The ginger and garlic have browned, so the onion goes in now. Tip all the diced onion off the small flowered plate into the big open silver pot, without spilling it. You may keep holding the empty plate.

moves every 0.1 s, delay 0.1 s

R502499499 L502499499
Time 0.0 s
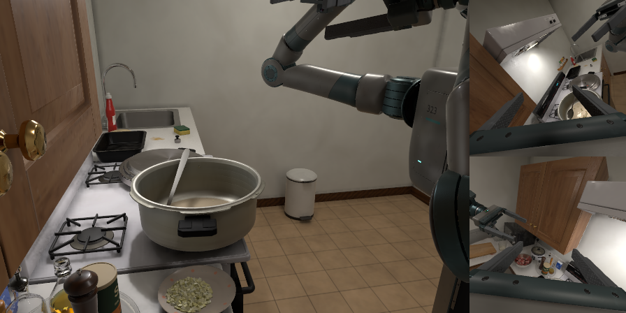C520 R537484469437517424422489562128e541532564 L533494410422518560561543566128e560537312

Le506498492
Le516490481
Le525482473
Le531478468
Le535474468
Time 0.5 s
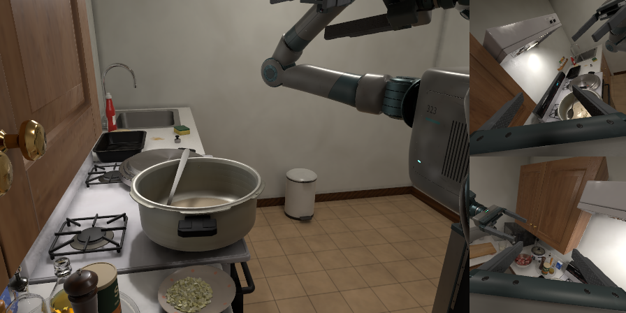C520 R537484469437517424422489562128e541532564 L533494410422518560561543566128e566532306

Le535474471
Le536474472
Le535474476
Le535473479
Le534474481
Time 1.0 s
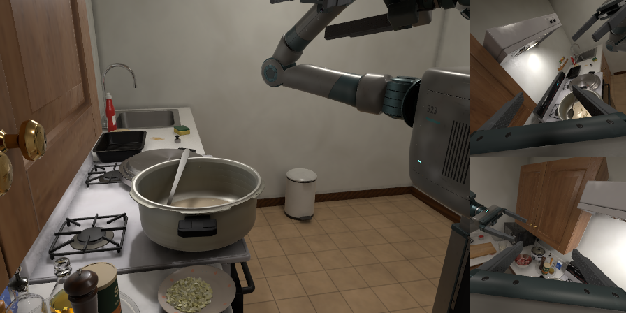C520 R537484469437517424422489562128e541532564 L533494410422518560561543566128e579521295

Le534473484
Le533473486
Le532474488
Le531474490
Le531474493
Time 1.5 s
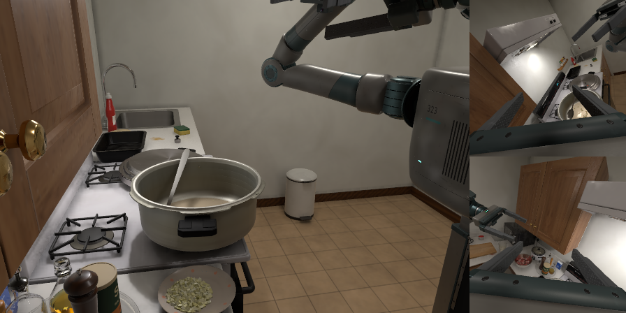C520 R537483469437517424422489562128e541532564 L533494410422518560561543566128e592510290

Le530474494
Le530474496
L500503500500501498460e525479497
L497512500501503494460e515491497
L493524500501505489460e505504496
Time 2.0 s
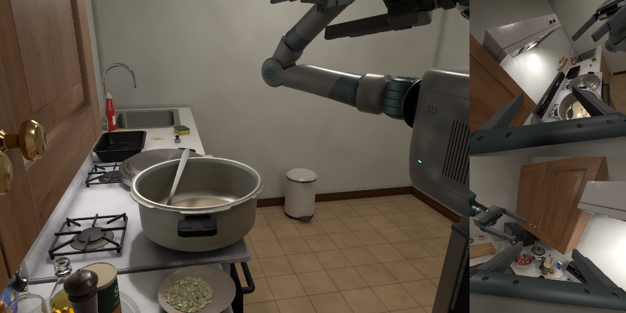C520 R538483469437517424422489562128e541533564 L533495410423519561563542566095e603501288

L489538500503508483460e497516494
L486549500504509478460e490524494
L484557500507510475482e487531493
L484560500510510473500e486535493
L485561499513510473500
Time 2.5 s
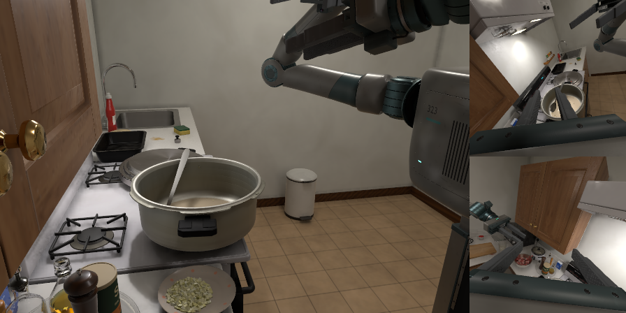C520 R537484469437517424422489562128e541532564 L527513410439534571579518559038e600510286

L486560498515509473500
L486559498517507474500
L486557498519505475500
L487556499521502476500
L489555499523500476500
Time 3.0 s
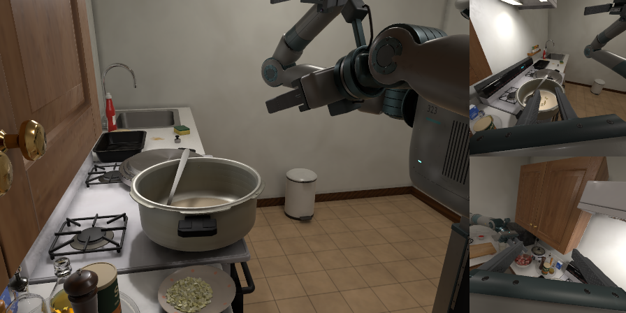C520 R537484469437517424422489562128e541532564 L521536410459534584583476551038e595530283

L490553500523498477500
L491552501524495478500
L492551502524493479500
L492550503523490480500
L492549503522488480500
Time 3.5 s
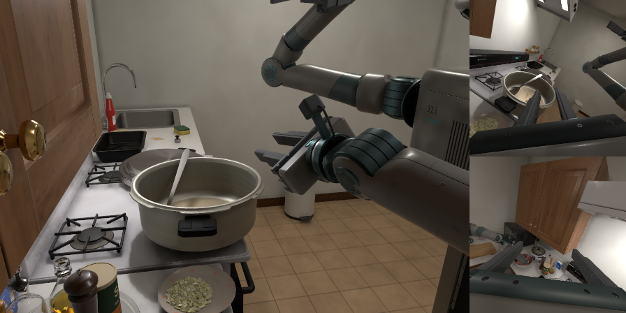C520 R537483469437517424422489562128e541532564 L517557410461518590567438541038e595551282

L491548503521486480500
L491547502520484480500e494501503
L491547501518482480500e487490506
L491547500516480480500e480486510
L490548498513478480500
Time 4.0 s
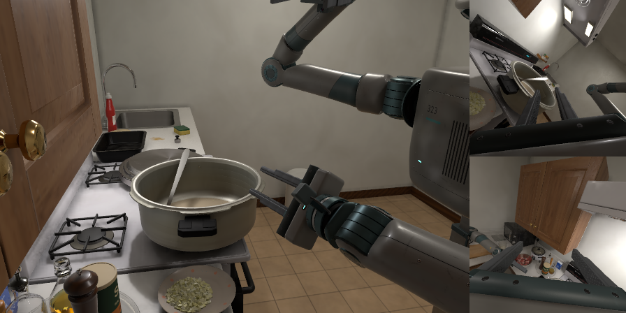C520 R537483469437517424422489562128e541532564 L513576411446506584539413531038e593554284

L490549496511476480500
L491548495509475479500
L493547495508475479500
L495545495506475479500
L497544495504474480500e466512527
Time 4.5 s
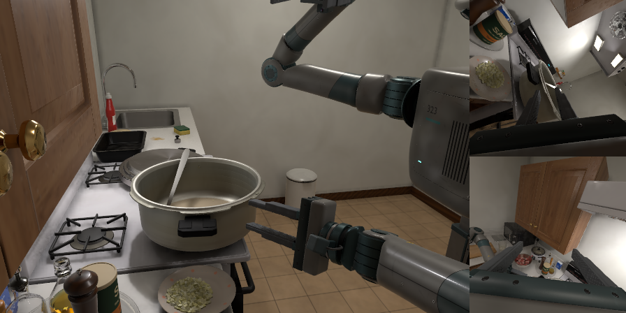C520 R537483469437517424422489562128e541532564 L509594410424513564504403525038e583556290

L499543495503474480500e464513531
L502542494502474480500e464515534
L503541493501474480500e465517536
L505539492500473480500e465519539
L505538491500473481500e467521541
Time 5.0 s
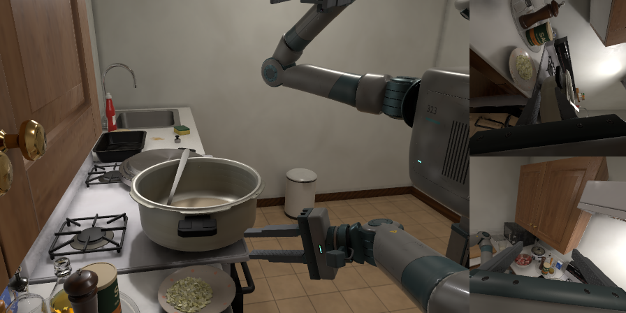C520 R537484469437517424422489562128e541532564 L509611408413534536470406517038e570562302

L506537491499473481500e468520542
L506534491499474483500
L505529492498477484500
L504524492498480487500
L503518494499485490500
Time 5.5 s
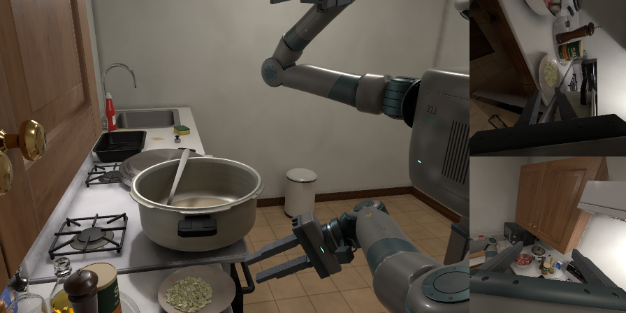C520 R537484469437517424422489562128e541532564 L511624404416554507446416504038e560570317

L503511495499490494500
L502506497500494497500
hold
hold
hold
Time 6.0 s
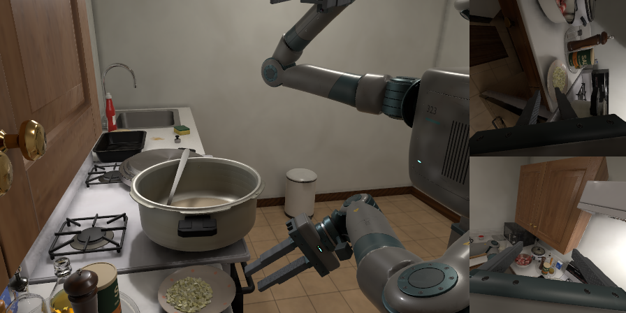C520 R537483469437517424422489562128e541532564 L511627403419559499441419499038e558572321

hold
hold
hold
L502498499
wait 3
L492504500500500501494
L483509501500500502500
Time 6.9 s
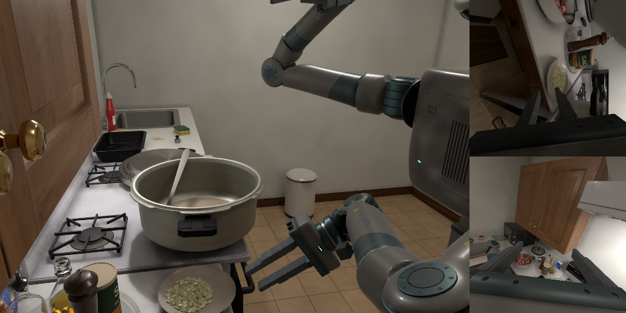C520 R537484469437517424422489562128e541532564 L511627403419558499442419499036e558572321

L476513502500500503500e498502504
L475514502e498502504
L478512501500500502500
L481511500
L485509499
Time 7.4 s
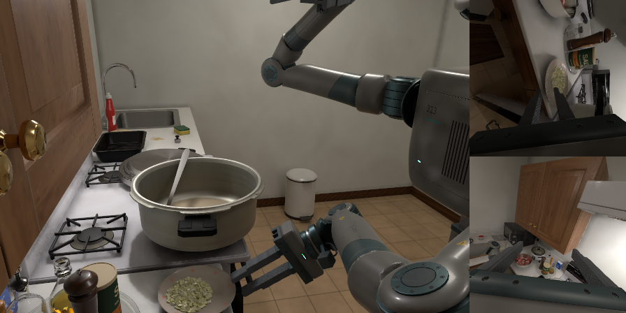C520 R537484469437517424422489562128e541532564 L501633404417556499444417499032e557573323

L488508499
L493505499
hold
hold
L501499499500500500483
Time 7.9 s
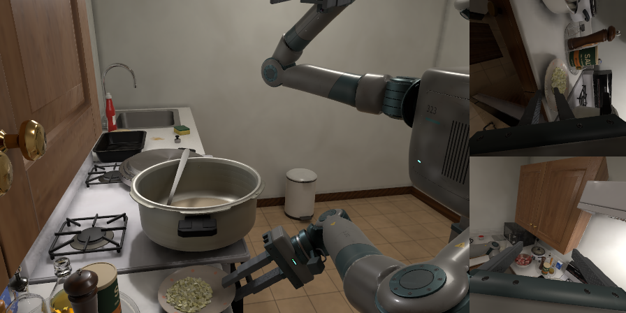C520 R537484469437517424422489562128e541532564 L498635404417556499444417499032e557574323

hold
hold
hold
L501499500500500500485
hold
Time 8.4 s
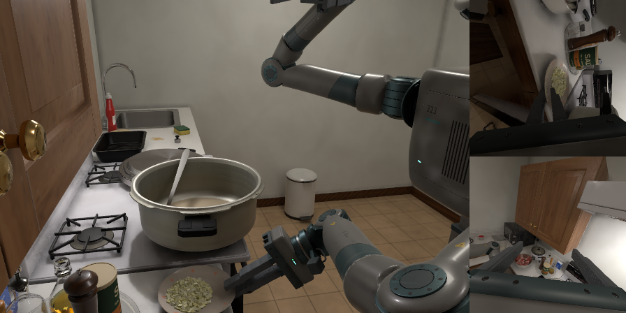C520 R537484469437517424422489562128e541532564 L498634404417556499444417499004e557574323

hold
hold
L502501499500501500500
L504499496500501502500
L506497492500501504500
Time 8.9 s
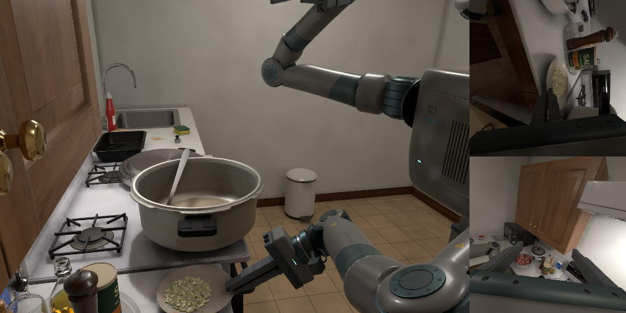C520 R537484469437517424422489562128e541532564 L498634404416554499446416500003e558575323

L509493485500500506500
L511488479500500506500
L512481476
L512476474e513485476
L512474476e512481476
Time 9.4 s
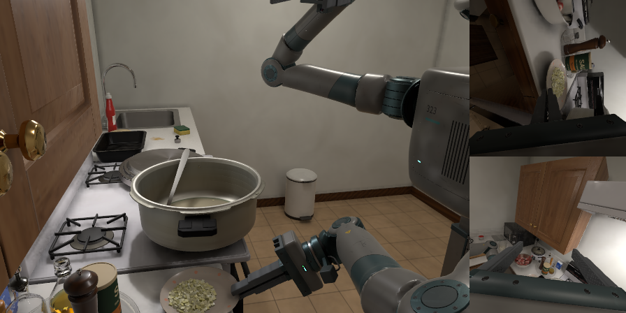C520 R537483469437517424422489562128e541532564 L502630397413550500450413500003e562573315

L510475478e511482479
L507482485e508488485
Le505495492
hold
hold
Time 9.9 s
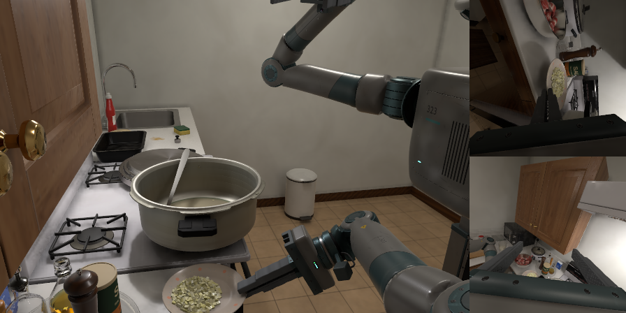C520 R537483469437517424422489562128e542532564 L504624391413550499450413500003e565569310

L502498499500500502500
hold
L502498499
hold
L501497498
L500491492
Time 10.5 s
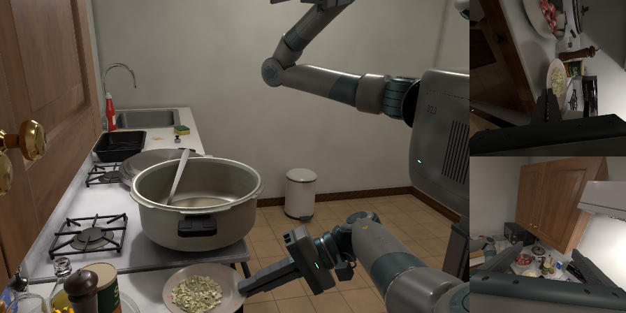C520 R537484469437517424422489562128e541532564 L504624391413549499451413500003e565569309

L500483485e508484485
L499471476e513472477
L498459471
L495446476500502501500
L491437488500504501500
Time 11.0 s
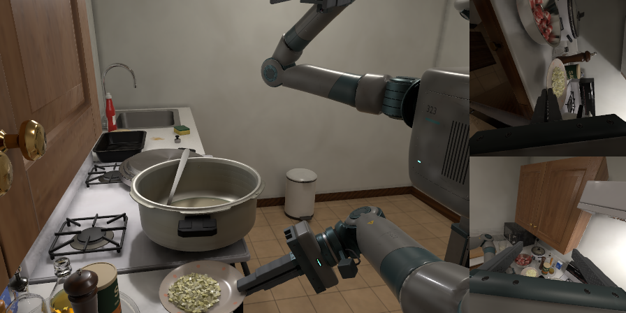C520 R537483469437517424422489562128e542532564 L504615384413549500451413500003e570559301

L487436510500508501500e502450492
Re499502499 L483439531500511502500e490454507
L481449549500512502500e477460523
L480459560500511502500
L480468566500510502500
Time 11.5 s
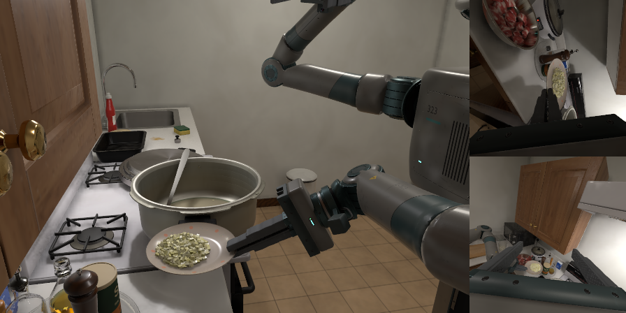C520 R537483469437517424422489562128e542532564 L498593391414549510451413506003e566541304

L480475570499510502500
L481481572497511502500e463485554
L481485573494512503500
L481489574491513504500
L481491571486515505500
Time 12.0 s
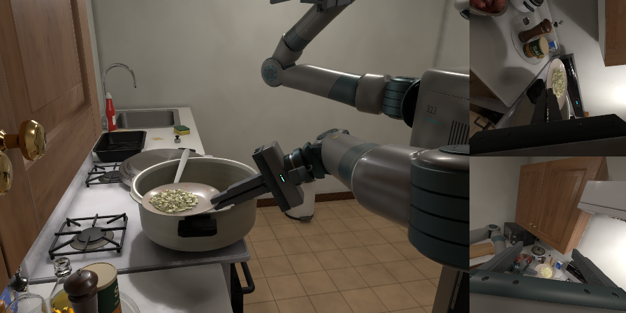C520 R537484469437517424422489562128e541532564 L489585419415549520454413517003e552534325

L483488559474521507500e480462554
L485484543461527509500e491440546
L488478526451532512500e502424541
L491475515446534513500
L493472513445535515500
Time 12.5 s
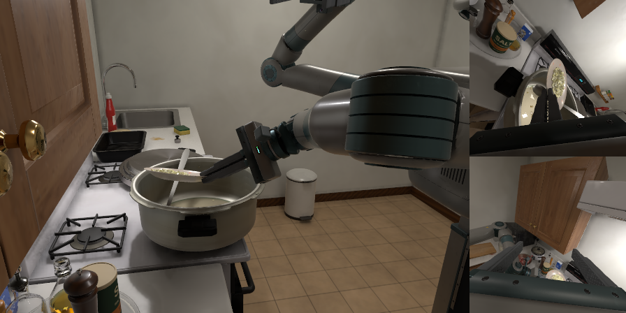C520 R537484469437517424422489562128e541532564 L482580439419552526474428565003e548512344

L495472516445534516500
L499472522446534519500
L504473527446534523500
L512476530446533526500
L519480530447531529500
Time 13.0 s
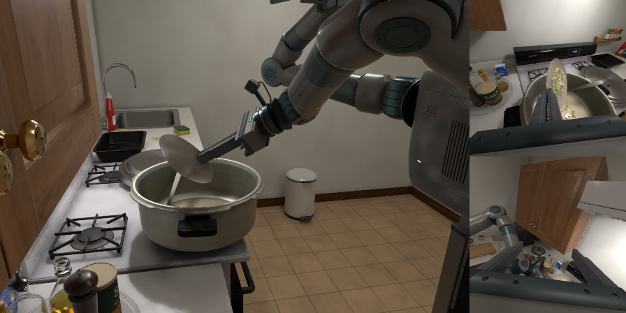C520 R537484469437517424422489562128e541532564 L481571447418552525525493597003e556485366

L526487528450527530500e516474563
L530492525455524530500e504495545
L529495521463519526500e493511525
L524497516471515521500e487518511
L516498510481510514500e489515504
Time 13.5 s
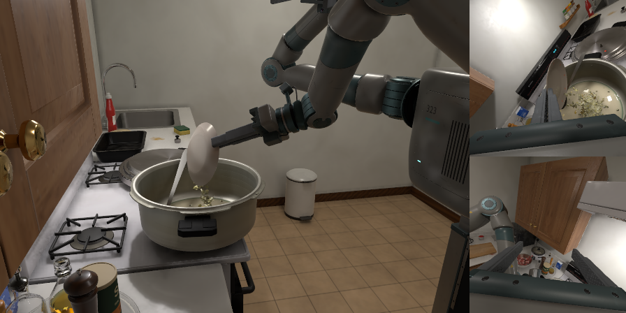C520 R538484469437517424422489562128e541532564 L490567458410535526543562566003e558481383

Le492510501
hold
hold
hold
hold
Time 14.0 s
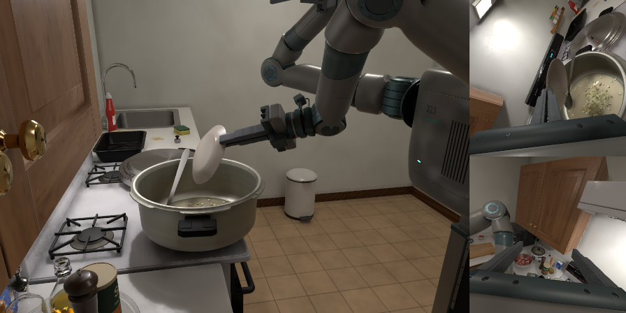C520 R537484469437517424422489562128e541532564 L493566460409530528541573554003e557483383

hold
hold
hold
hold
hold
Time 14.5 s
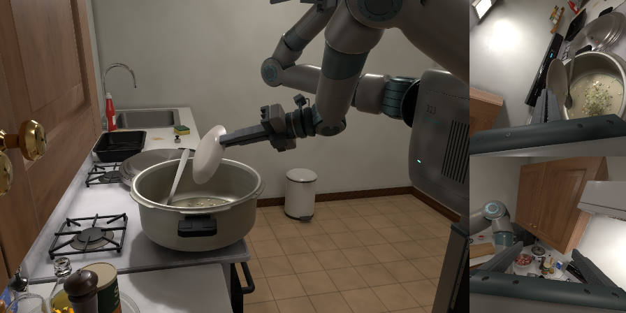C520 R537484469437517424422489562128e541532564 L493567460409531528541573554003e557483383

hold
hold
hold
hold
hold
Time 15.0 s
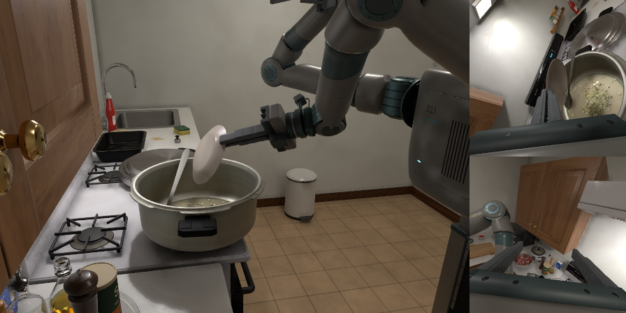C520 R537484469437517424422489562128e541532564 L493567460409531528541573554003e557483383

hold
hold
hold
hold
L535494513
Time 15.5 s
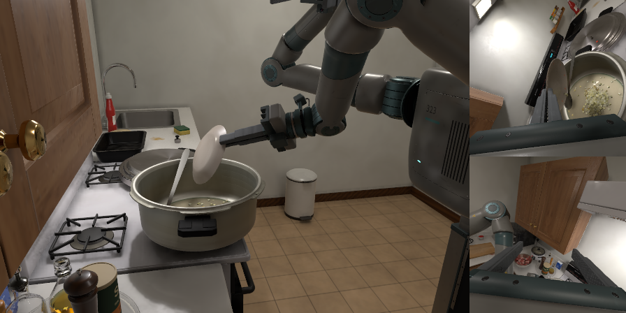C520 R537484469437517424422489562128e541532564 L493567460409531528541573554003e557483383

L552491520
L504491501501500500500
L431493471
L448496476
L527499506
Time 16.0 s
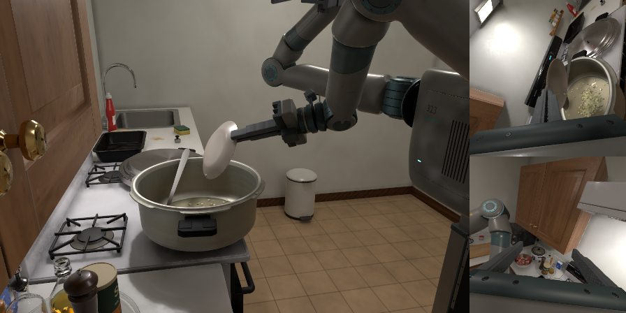C520 R538483470437516424422489562128e541532564 L491564461409531528541573555003e557483380

L548500515
R506498503 L487497494
L451496479
R501499498 L500498497
L552501514
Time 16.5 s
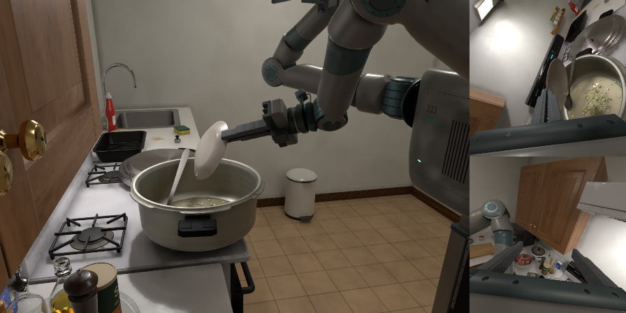C520 R539483471437516424422489562128e542532564 L488564460409531528541573555003e557483380

R500499495 L515499502
L448498477
L447501476
R499500496 L493507492
L528507506
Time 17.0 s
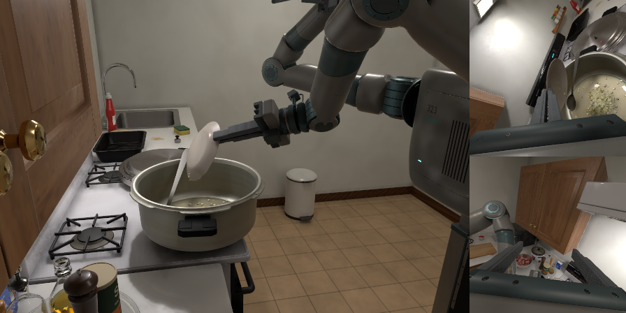C520 R538483470437517424422489562128e541532564 L485565458409531528542573555003e556485378

R503499499 L532503511
hold
L507499502
R501499498
hold
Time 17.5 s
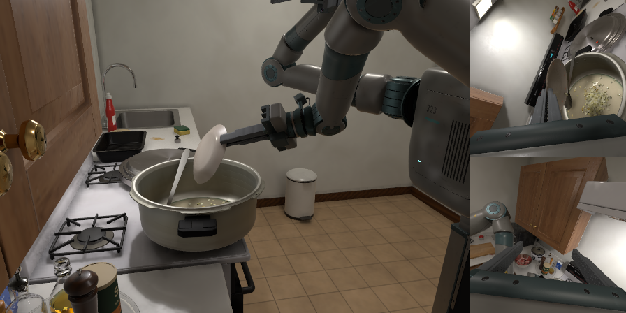C520 R538483470437516424422489562128e542532564 L493566461409531528541573555003e556484382

hold
L502498499
L503497500
hold
hold
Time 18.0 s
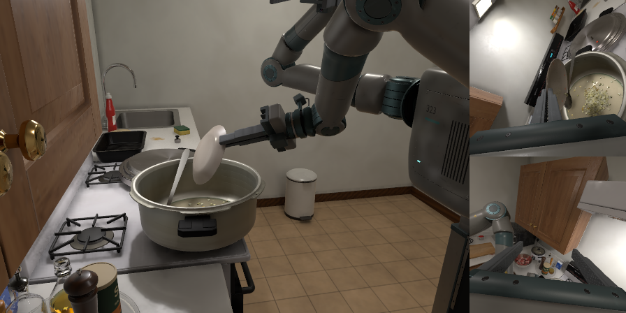C520 R537483469437517424422489562128e541532564 L493566460409531528542573555003e556484382

L502498499
hold
hold
hold
hold
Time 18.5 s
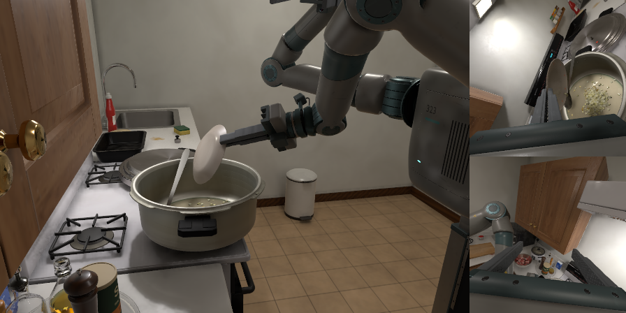C520 R537484469437517424422489562128e541532564 L493566460409531528542573555003e556484382

hold
hold
hold
hold
hold
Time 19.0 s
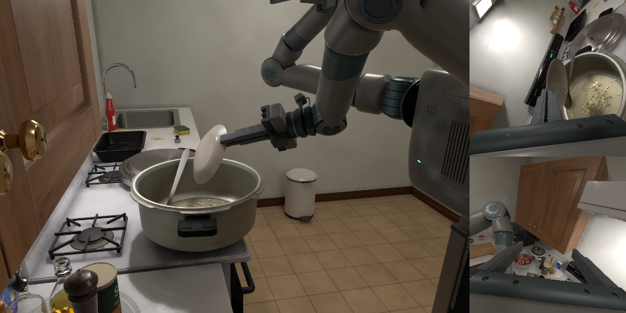C520 R537483469437517424422489562128e541532564 L493566460409531528542573555003e556484382

hold
hold
hold
hold
hold
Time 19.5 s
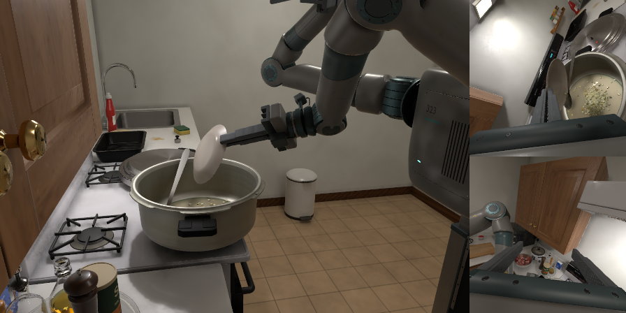C520 R537483469437517424422489562128e541532564 L493566460409531528542573555003e556484382

hold
hold
hold
hold
hold
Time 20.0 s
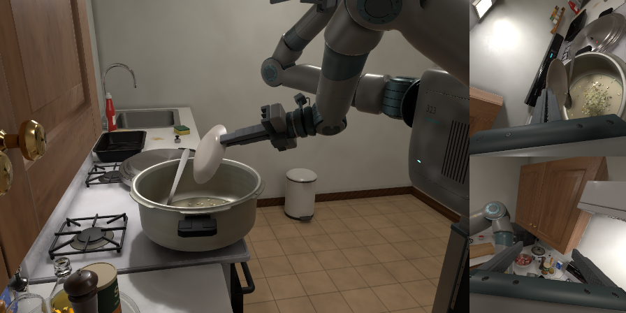C520 R537483469437517424422489562128e541532564 L493566460409531528542573555003e556484382

hold
hold
hold
hold
hold
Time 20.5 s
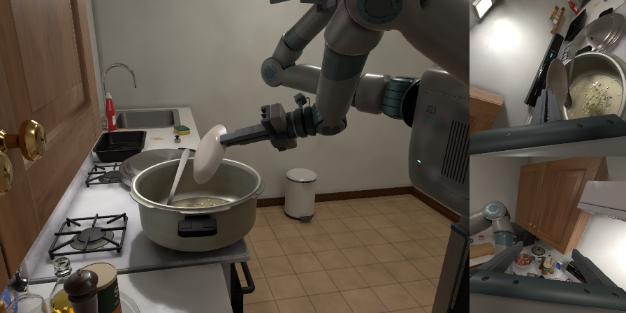C520 R537483469437517424422489562128e541532564 L493566460409531528542573555003e556484382

hold
hold
hold
hold
hold
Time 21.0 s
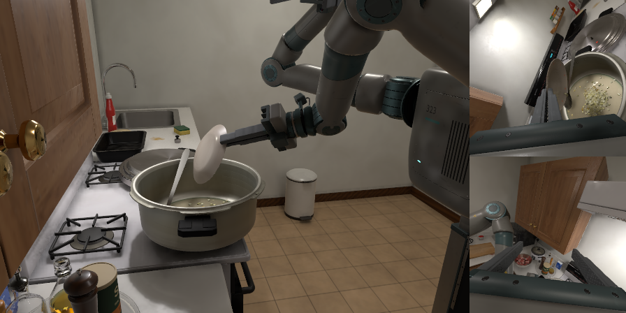C520 R537483469437517424422489562128e541532564 L493566460409531528542573555003e556484382

hold
hold
hold
hold
hold
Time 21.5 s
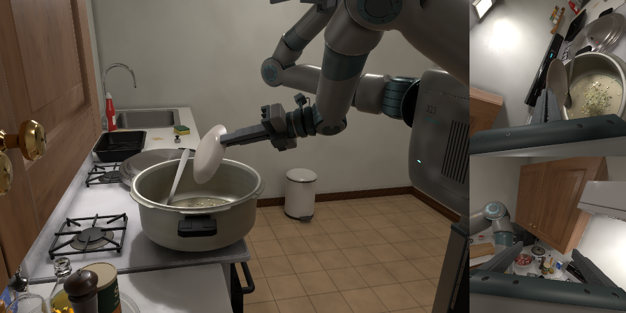C520 R537483469437517424422489562128e541532564 L493566460409531528542573555003e556484382

hold
hold
hold
hold
hold
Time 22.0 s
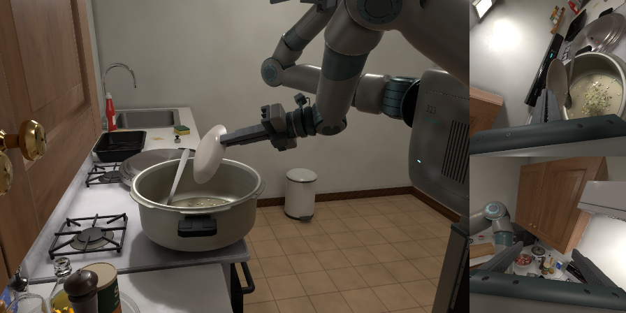C520 R537483469437517424422489562128e541532564 L493566460409531528542573555003e556484382

hold
hold
hold
hold
hold
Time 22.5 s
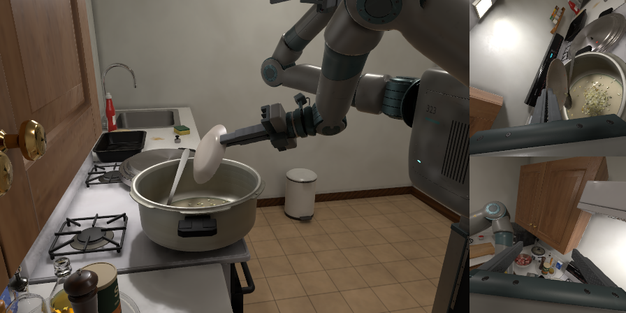C520 R537483469437517424422489562128e541532564 L493566460409531528542573555003e556484382

hold
hold
hold
hold
hold
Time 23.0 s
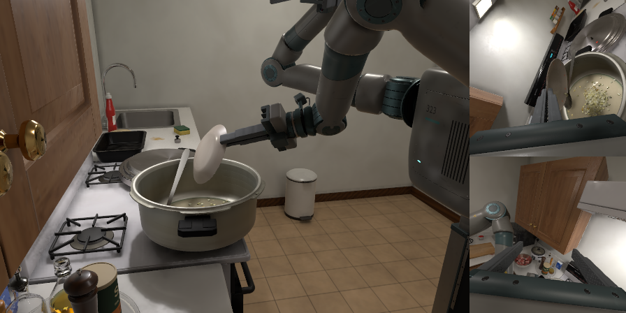C520 R537483469437517424422489562128e541532564 L493566460409531528542573555003e556484382

hold
hold
hold
hold
hold
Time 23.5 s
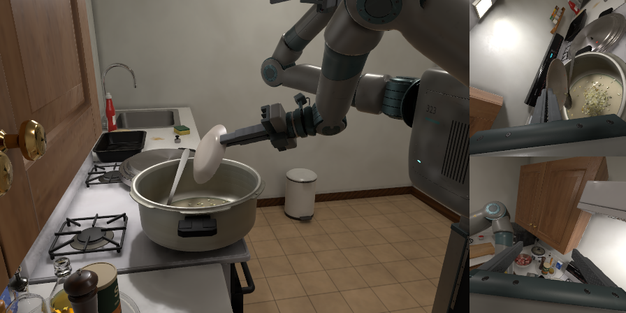C520 R537483469437517424422489562128e541532564 L493566460409531528542573555003e556484382

hold
hold
hold
hold
hold
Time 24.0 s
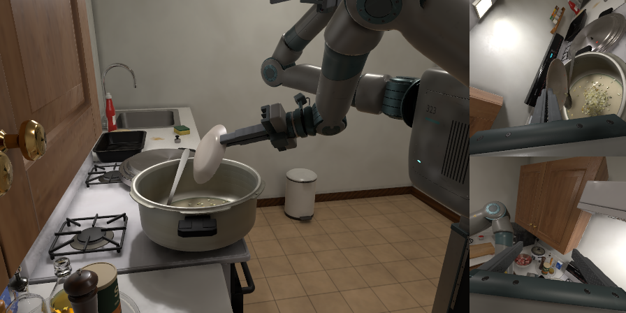C520 R537483469437517424422489562128e541532564 L493566460409531528542573555003e556484382

hold
hold
hold
hold
hold
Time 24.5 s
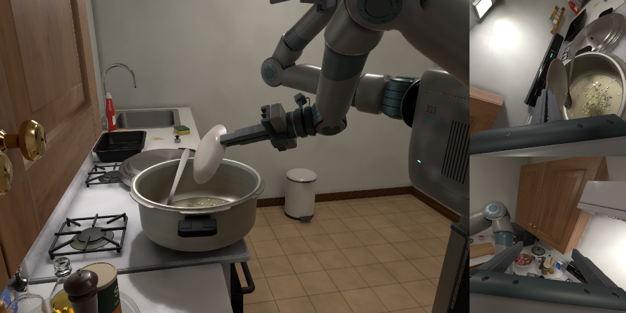C520 R537483469437517424422489562128e541532564 L493566460409531528542573555003e556484382

hold
hold
hold
hold
hold
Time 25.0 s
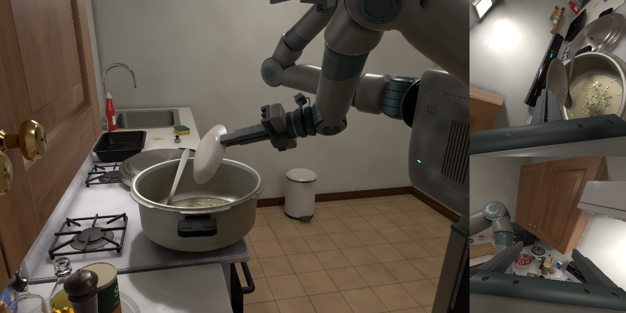C520 R537483469437517424422489562128e541532564 L493566460409531528542573555003e556484382

hold
hold
hold
hold
hold
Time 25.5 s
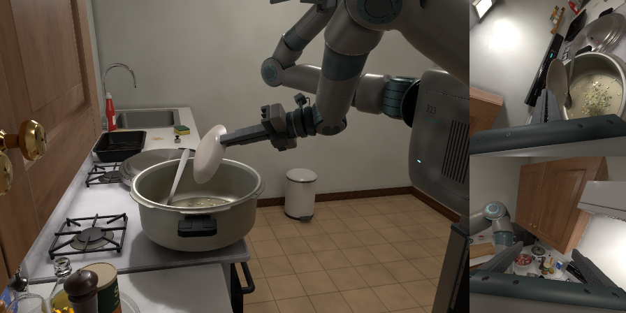C520 R537483469437517424422489562128e541532564 L493566460409531528542573555003e556484382

hold
hold
hold
hold
hold
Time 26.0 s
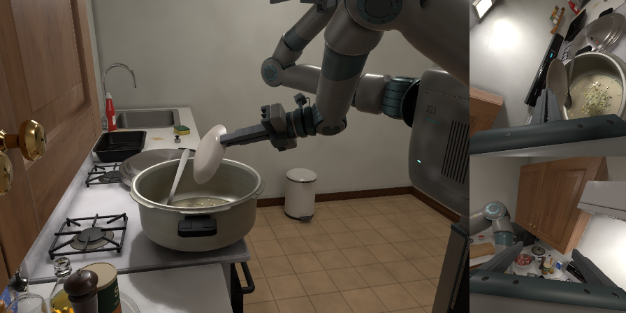C520 R537483469437517424422489562128e541532564 L493566460409531528542573555003e556484382

hold
hold
hold
hold
hold
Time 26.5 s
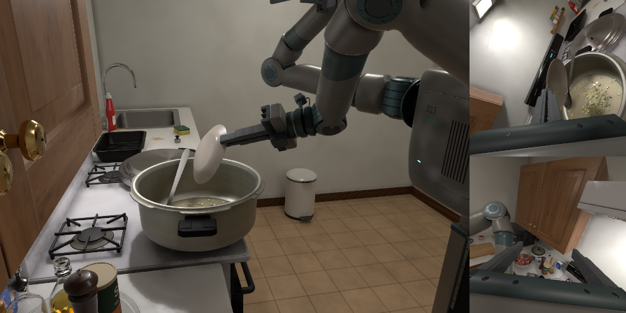C520 R537483469437517424422489562128e541532564 L493566460409531528542573555003e556484382

hold
hold
hold
hold
hold
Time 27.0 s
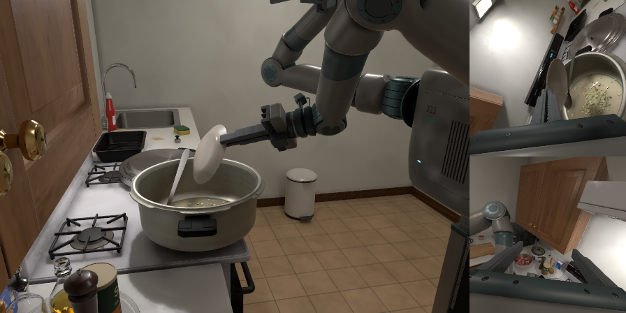C520 R537483469437517424422489562128e541532564 L493566460409531528542573555003e556484382

hold
hold
hold
hold
hold
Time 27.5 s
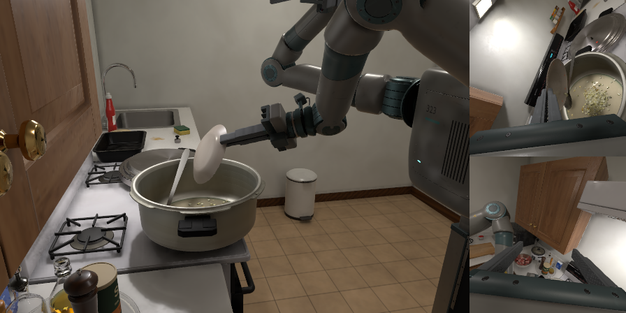C520 R537483469437517424422489562128e541532564 L493566460409531528542573555003e556484382

hold
hold
hold
hold
hold
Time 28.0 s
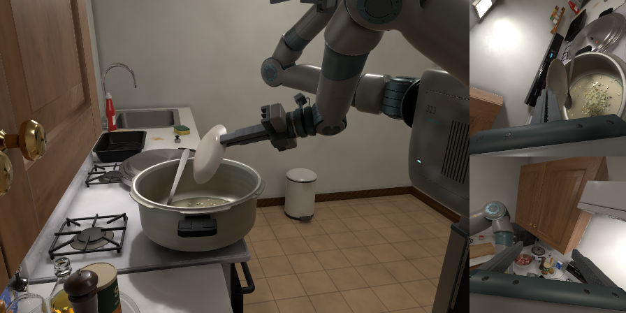C520 R537483469437517424422489562128e541532564 L493566460409531528542573555003e556484382

hold
hold
hold
hold
hold
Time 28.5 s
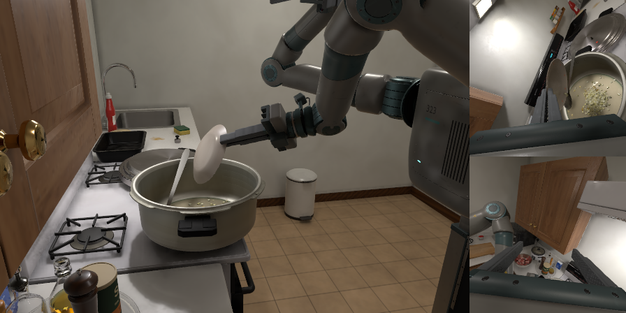C520 R537483469437517424422489562128e541532564 L493566460409531528542573555003e556484382

hold
hold
hold
hold
L519494506
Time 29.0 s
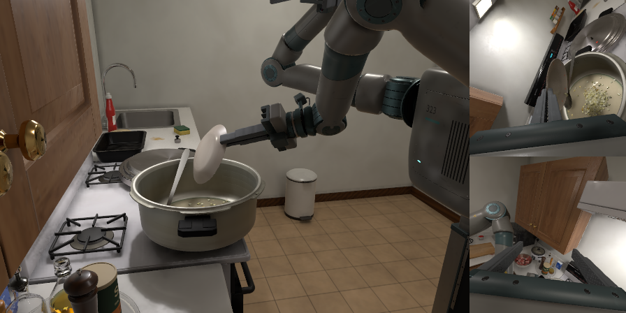C520 R537483469437517424422489562128e541532564 L493566460409531528542573555003e556484382

L529483510
L504439500
L464394484
L470426485500500501500
L514512502
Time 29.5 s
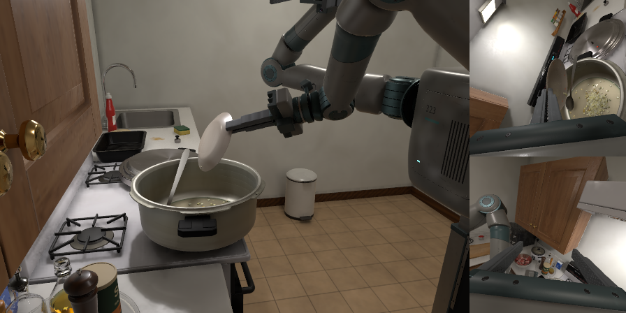C520 R537483470437516424422489562128e541532564 L492548460409531527541573554003e567470375

L531544510
L496492500500500501500
L471447491
L498489496
R506498494 L535545507
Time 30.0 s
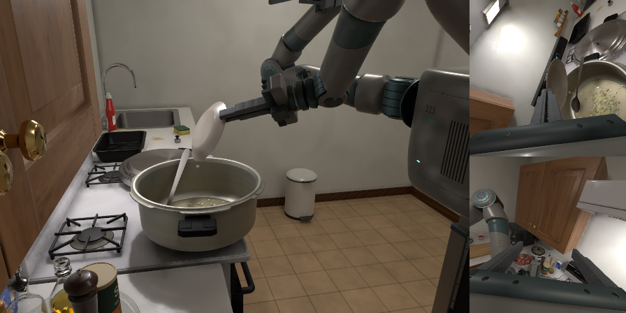C520 R536484470437517424422489562128e541532564 L489544460409532527542573554003e568470375

L516520502
R500500501 L472455490
L466469487
L495542494
R504498496 L520586503
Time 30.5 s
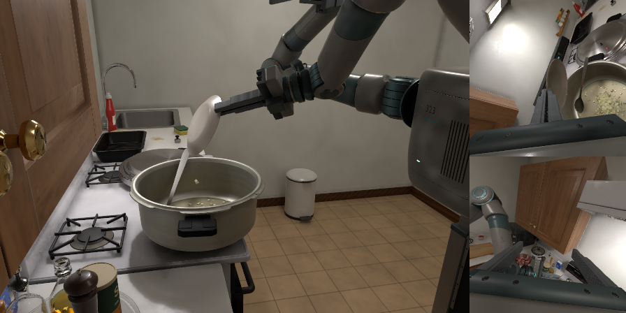C520 R538483469437517424422489562128e541532564 L488547458409532527542573554003e565473375

L521573507
R499500501 L512536506
hold
R505498498
hold
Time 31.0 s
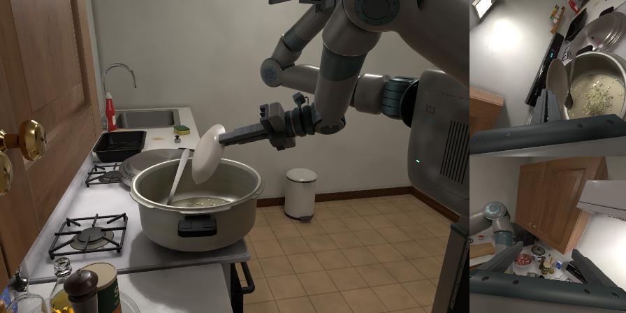C520 R537484469437517424422489562128e541532564 L493566460409531528541573554003e556485381

R502499497
L500499499
hold
L499500499
hold
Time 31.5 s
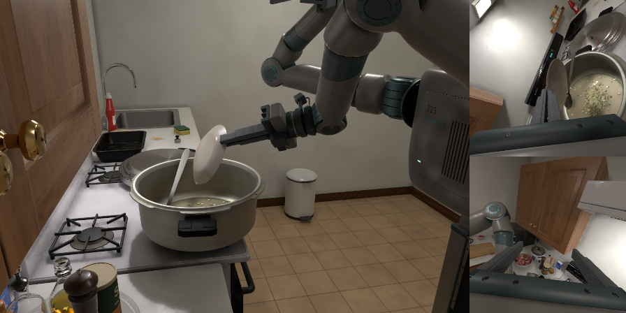C520 R537484469437517424422489562128e541532564 L493566460409531528542573554003e556485381

hold
hold
hold
hold
hold
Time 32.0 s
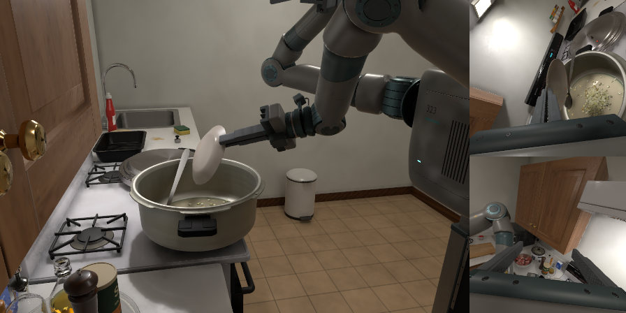C520 R537484469437517424422489562128e541532564 L493567460409531528542573554003e555485381

hold
hold
hold
hold
hold
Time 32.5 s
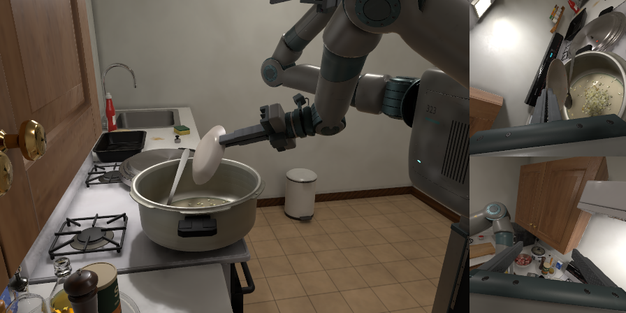C520 R537484469437517424422489562128e541532564 L493567460409531528542573554003e555485381

hold
hold
hold
hold
hold
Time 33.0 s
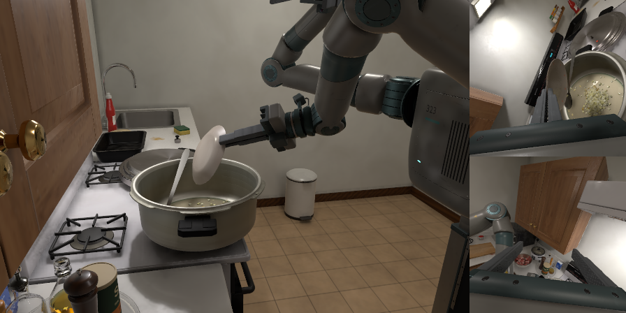C520 R537484469437517424422489562128e541532564 L493567460409531528542573554003e555485381

hold
hold
hold
hold
hold
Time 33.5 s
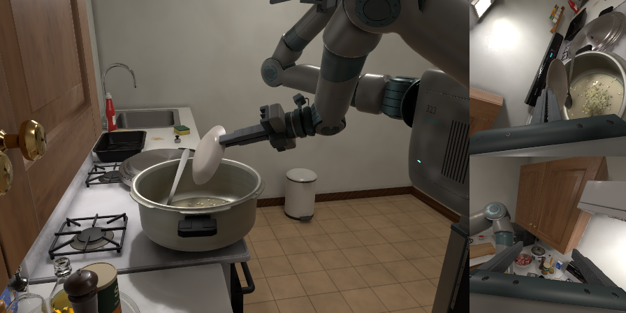C520 R537484469437517424422489562128e541532564 L493567460409531528542573554003e555485381

hold
hold
hold
hold
hold
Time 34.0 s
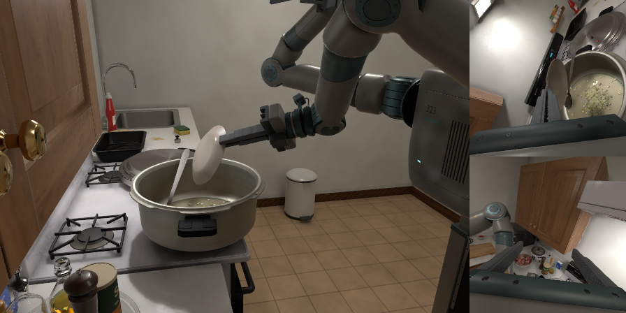C520 R537484469437517424422489562128e541532564 L493567460409531528542573554003e555485381

hold
hold
hold
hold
hold
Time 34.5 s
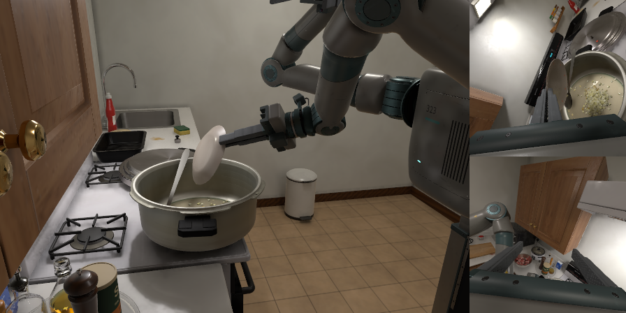C520 R537484469437517424422489562128e541532564 L493567460409531528542573554003e555485381

hold
hold
hold
hold
hold
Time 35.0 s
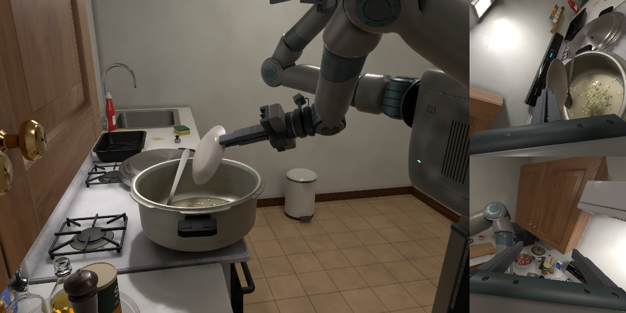C520 R537484469437517424422489562128e541532564 L493567460409531528542573554003e555485381

hold
hold
hold
hold
hold
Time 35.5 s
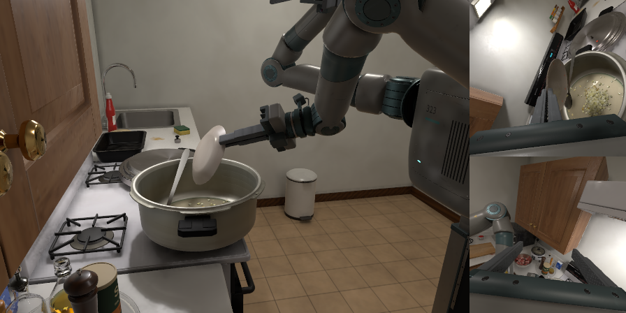C520 R537484469437517424422489562128e541532564 L493567460409531528542573554003e555485381

hold
hold
hold
hold
hold
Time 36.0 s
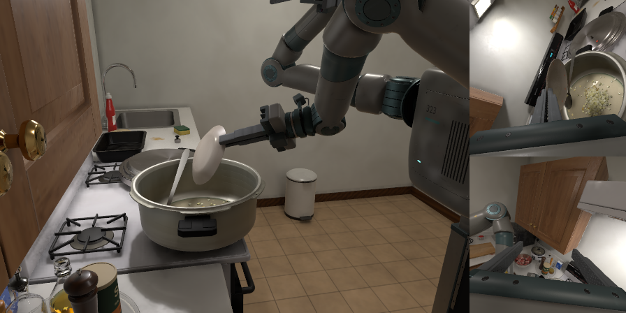C520 R537484469437517424422489562128e541532564 L493567460409531528542573554003e555485381

hold
hold
hold
hold
hold
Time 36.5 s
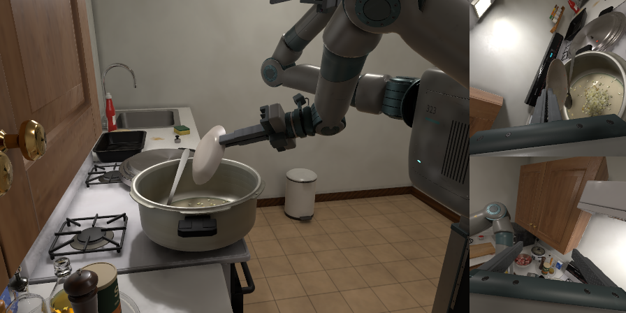C520 R537484469437517424422489562128e541532564 L493567460409531528542573554003e555485381

hold
hold
hold
hold
L501498498502499500500
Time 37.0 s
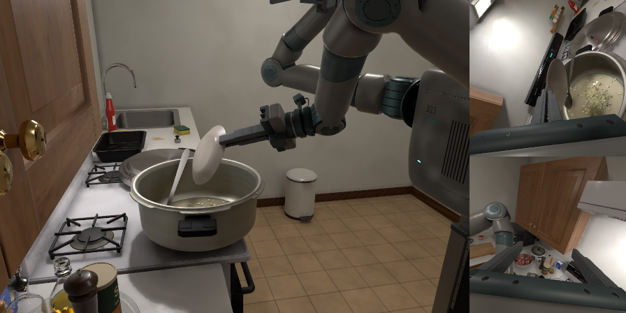C520 R537484469437517424422489562128e541532564 L493567460409531528542573554003e555485381

L498496492509496497500
L494494484518492492500
L489491474529486486500
L485489466537482481500
L484488462543479479500e494523434
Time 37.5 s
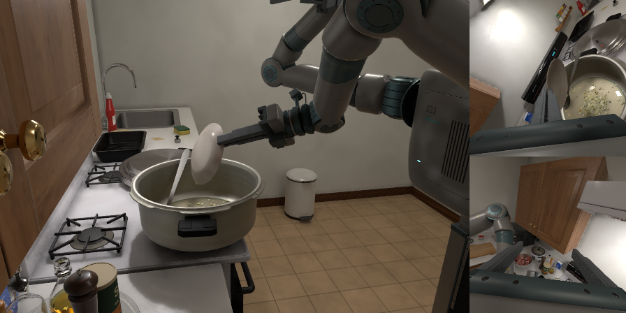C520 R537484469437517424422489562128e541532564 L490565455410535526542556571003e553489369

L486488460545478478500
L492490458546477479500
L500493457547476479500
L509497454547475480500
L517500452546474481500
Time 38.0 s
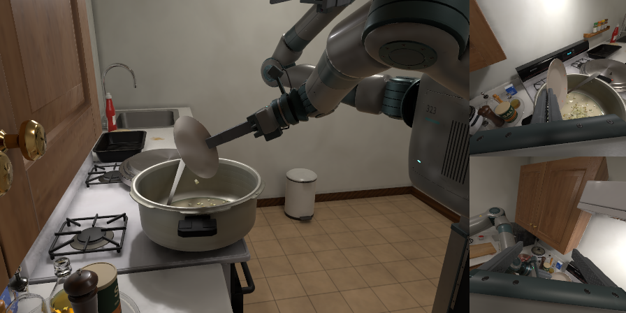C520 R537484469437517424422489562128e542532564 L486562440415547524523492597003e553500343

L525503450546473482500
L532506449545472482500
L539509448545471482500e519542442
L545511447545470482500
L548512447544470483500
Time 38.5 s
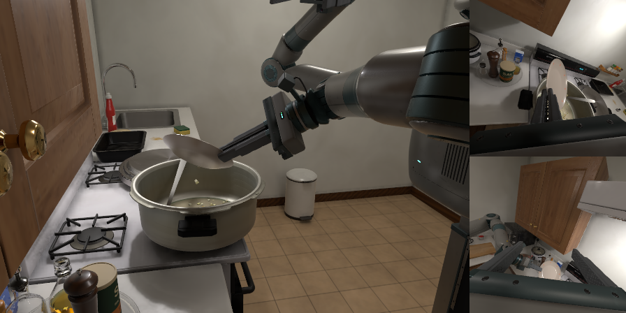C520 R537484469437517424422489562128e542532564 L499565418419554524475432569003e559516319

L547512449542471484500
L541510457536476486500
L532508466528481489500
L521504479517488493500
L512502490509494497500
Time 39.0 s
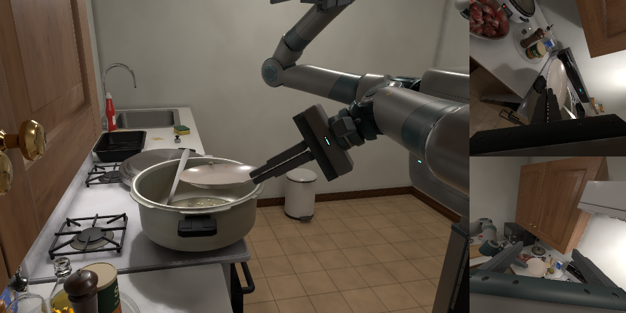C520 R537484469437517424422489562128e542533564 L513569403422557524447418523003e570529302

L505500497
hold
hold
hold
hold
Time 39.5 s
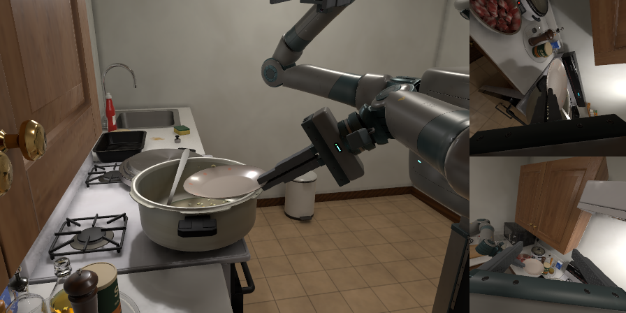C520 R537484469437517424422489562128e542533564 L514569402422558524445418517003e571530301

hold
L502498500
L503498500
hold
hold
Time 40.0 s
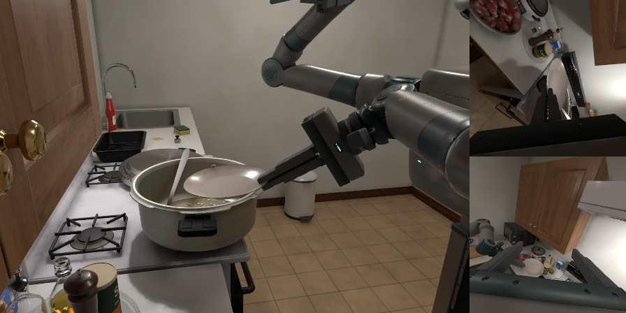C520 R537484469437517424422489562128e542532564 L514569402422557524445418517003e571530301

L502498500
hold
hold
hold
hold
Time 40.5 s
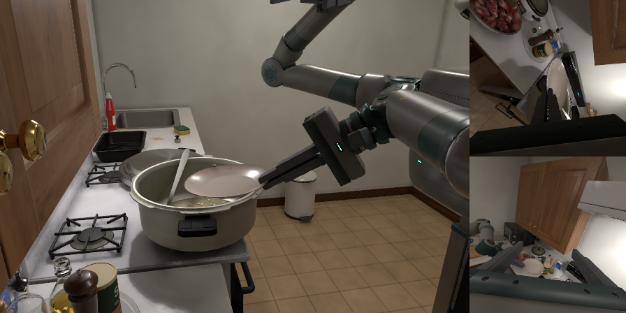C520 R537484469437517424422489562128e542532564 L515569402422557524445418517003e571530301

hold
hold
hold
hold
hold
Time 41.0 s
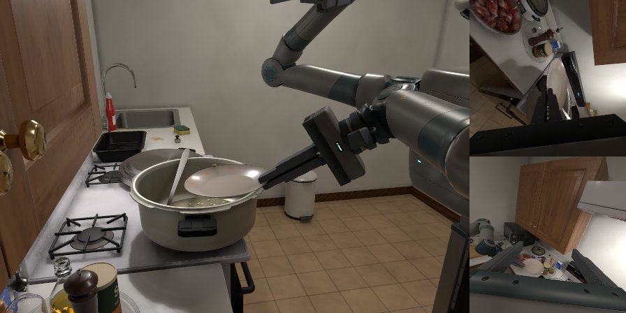C520 R537484469437517424422489562128e542532564 L515569402422557524445418517003e571530301

hold
hold
hold
hold
hold
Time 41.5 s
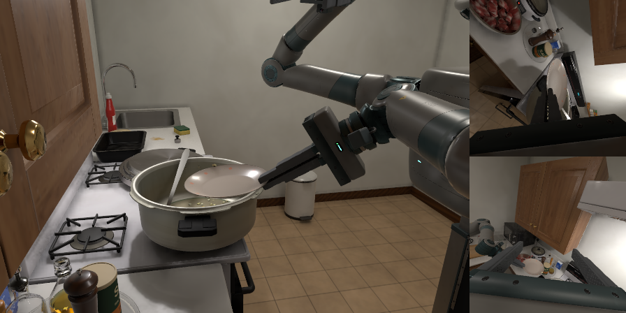C520 R537484469437517424422489562128e542533564 L515569402422557524445418517003e571530301

hold
hold
hold
hold
hold
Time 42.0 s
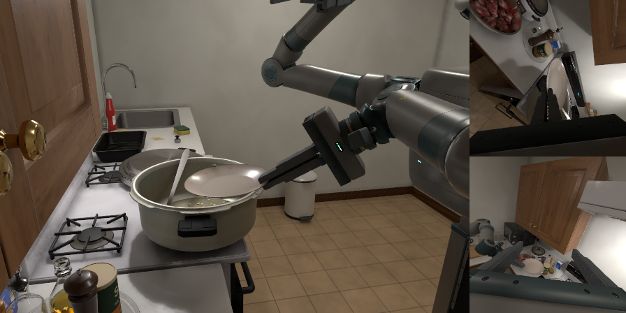C520 R537484469437517424422489562128e542532564 L515569402422557524445418517003e571530301

hold
hold
hold
hold
hold
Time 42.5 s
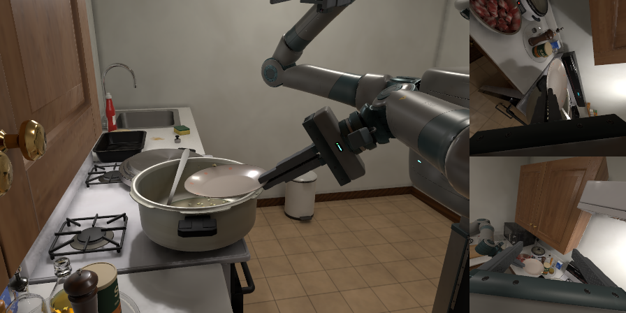C520 R537484469437517424422489562128e542532564 L515569402422557524445418517003e571530301

done
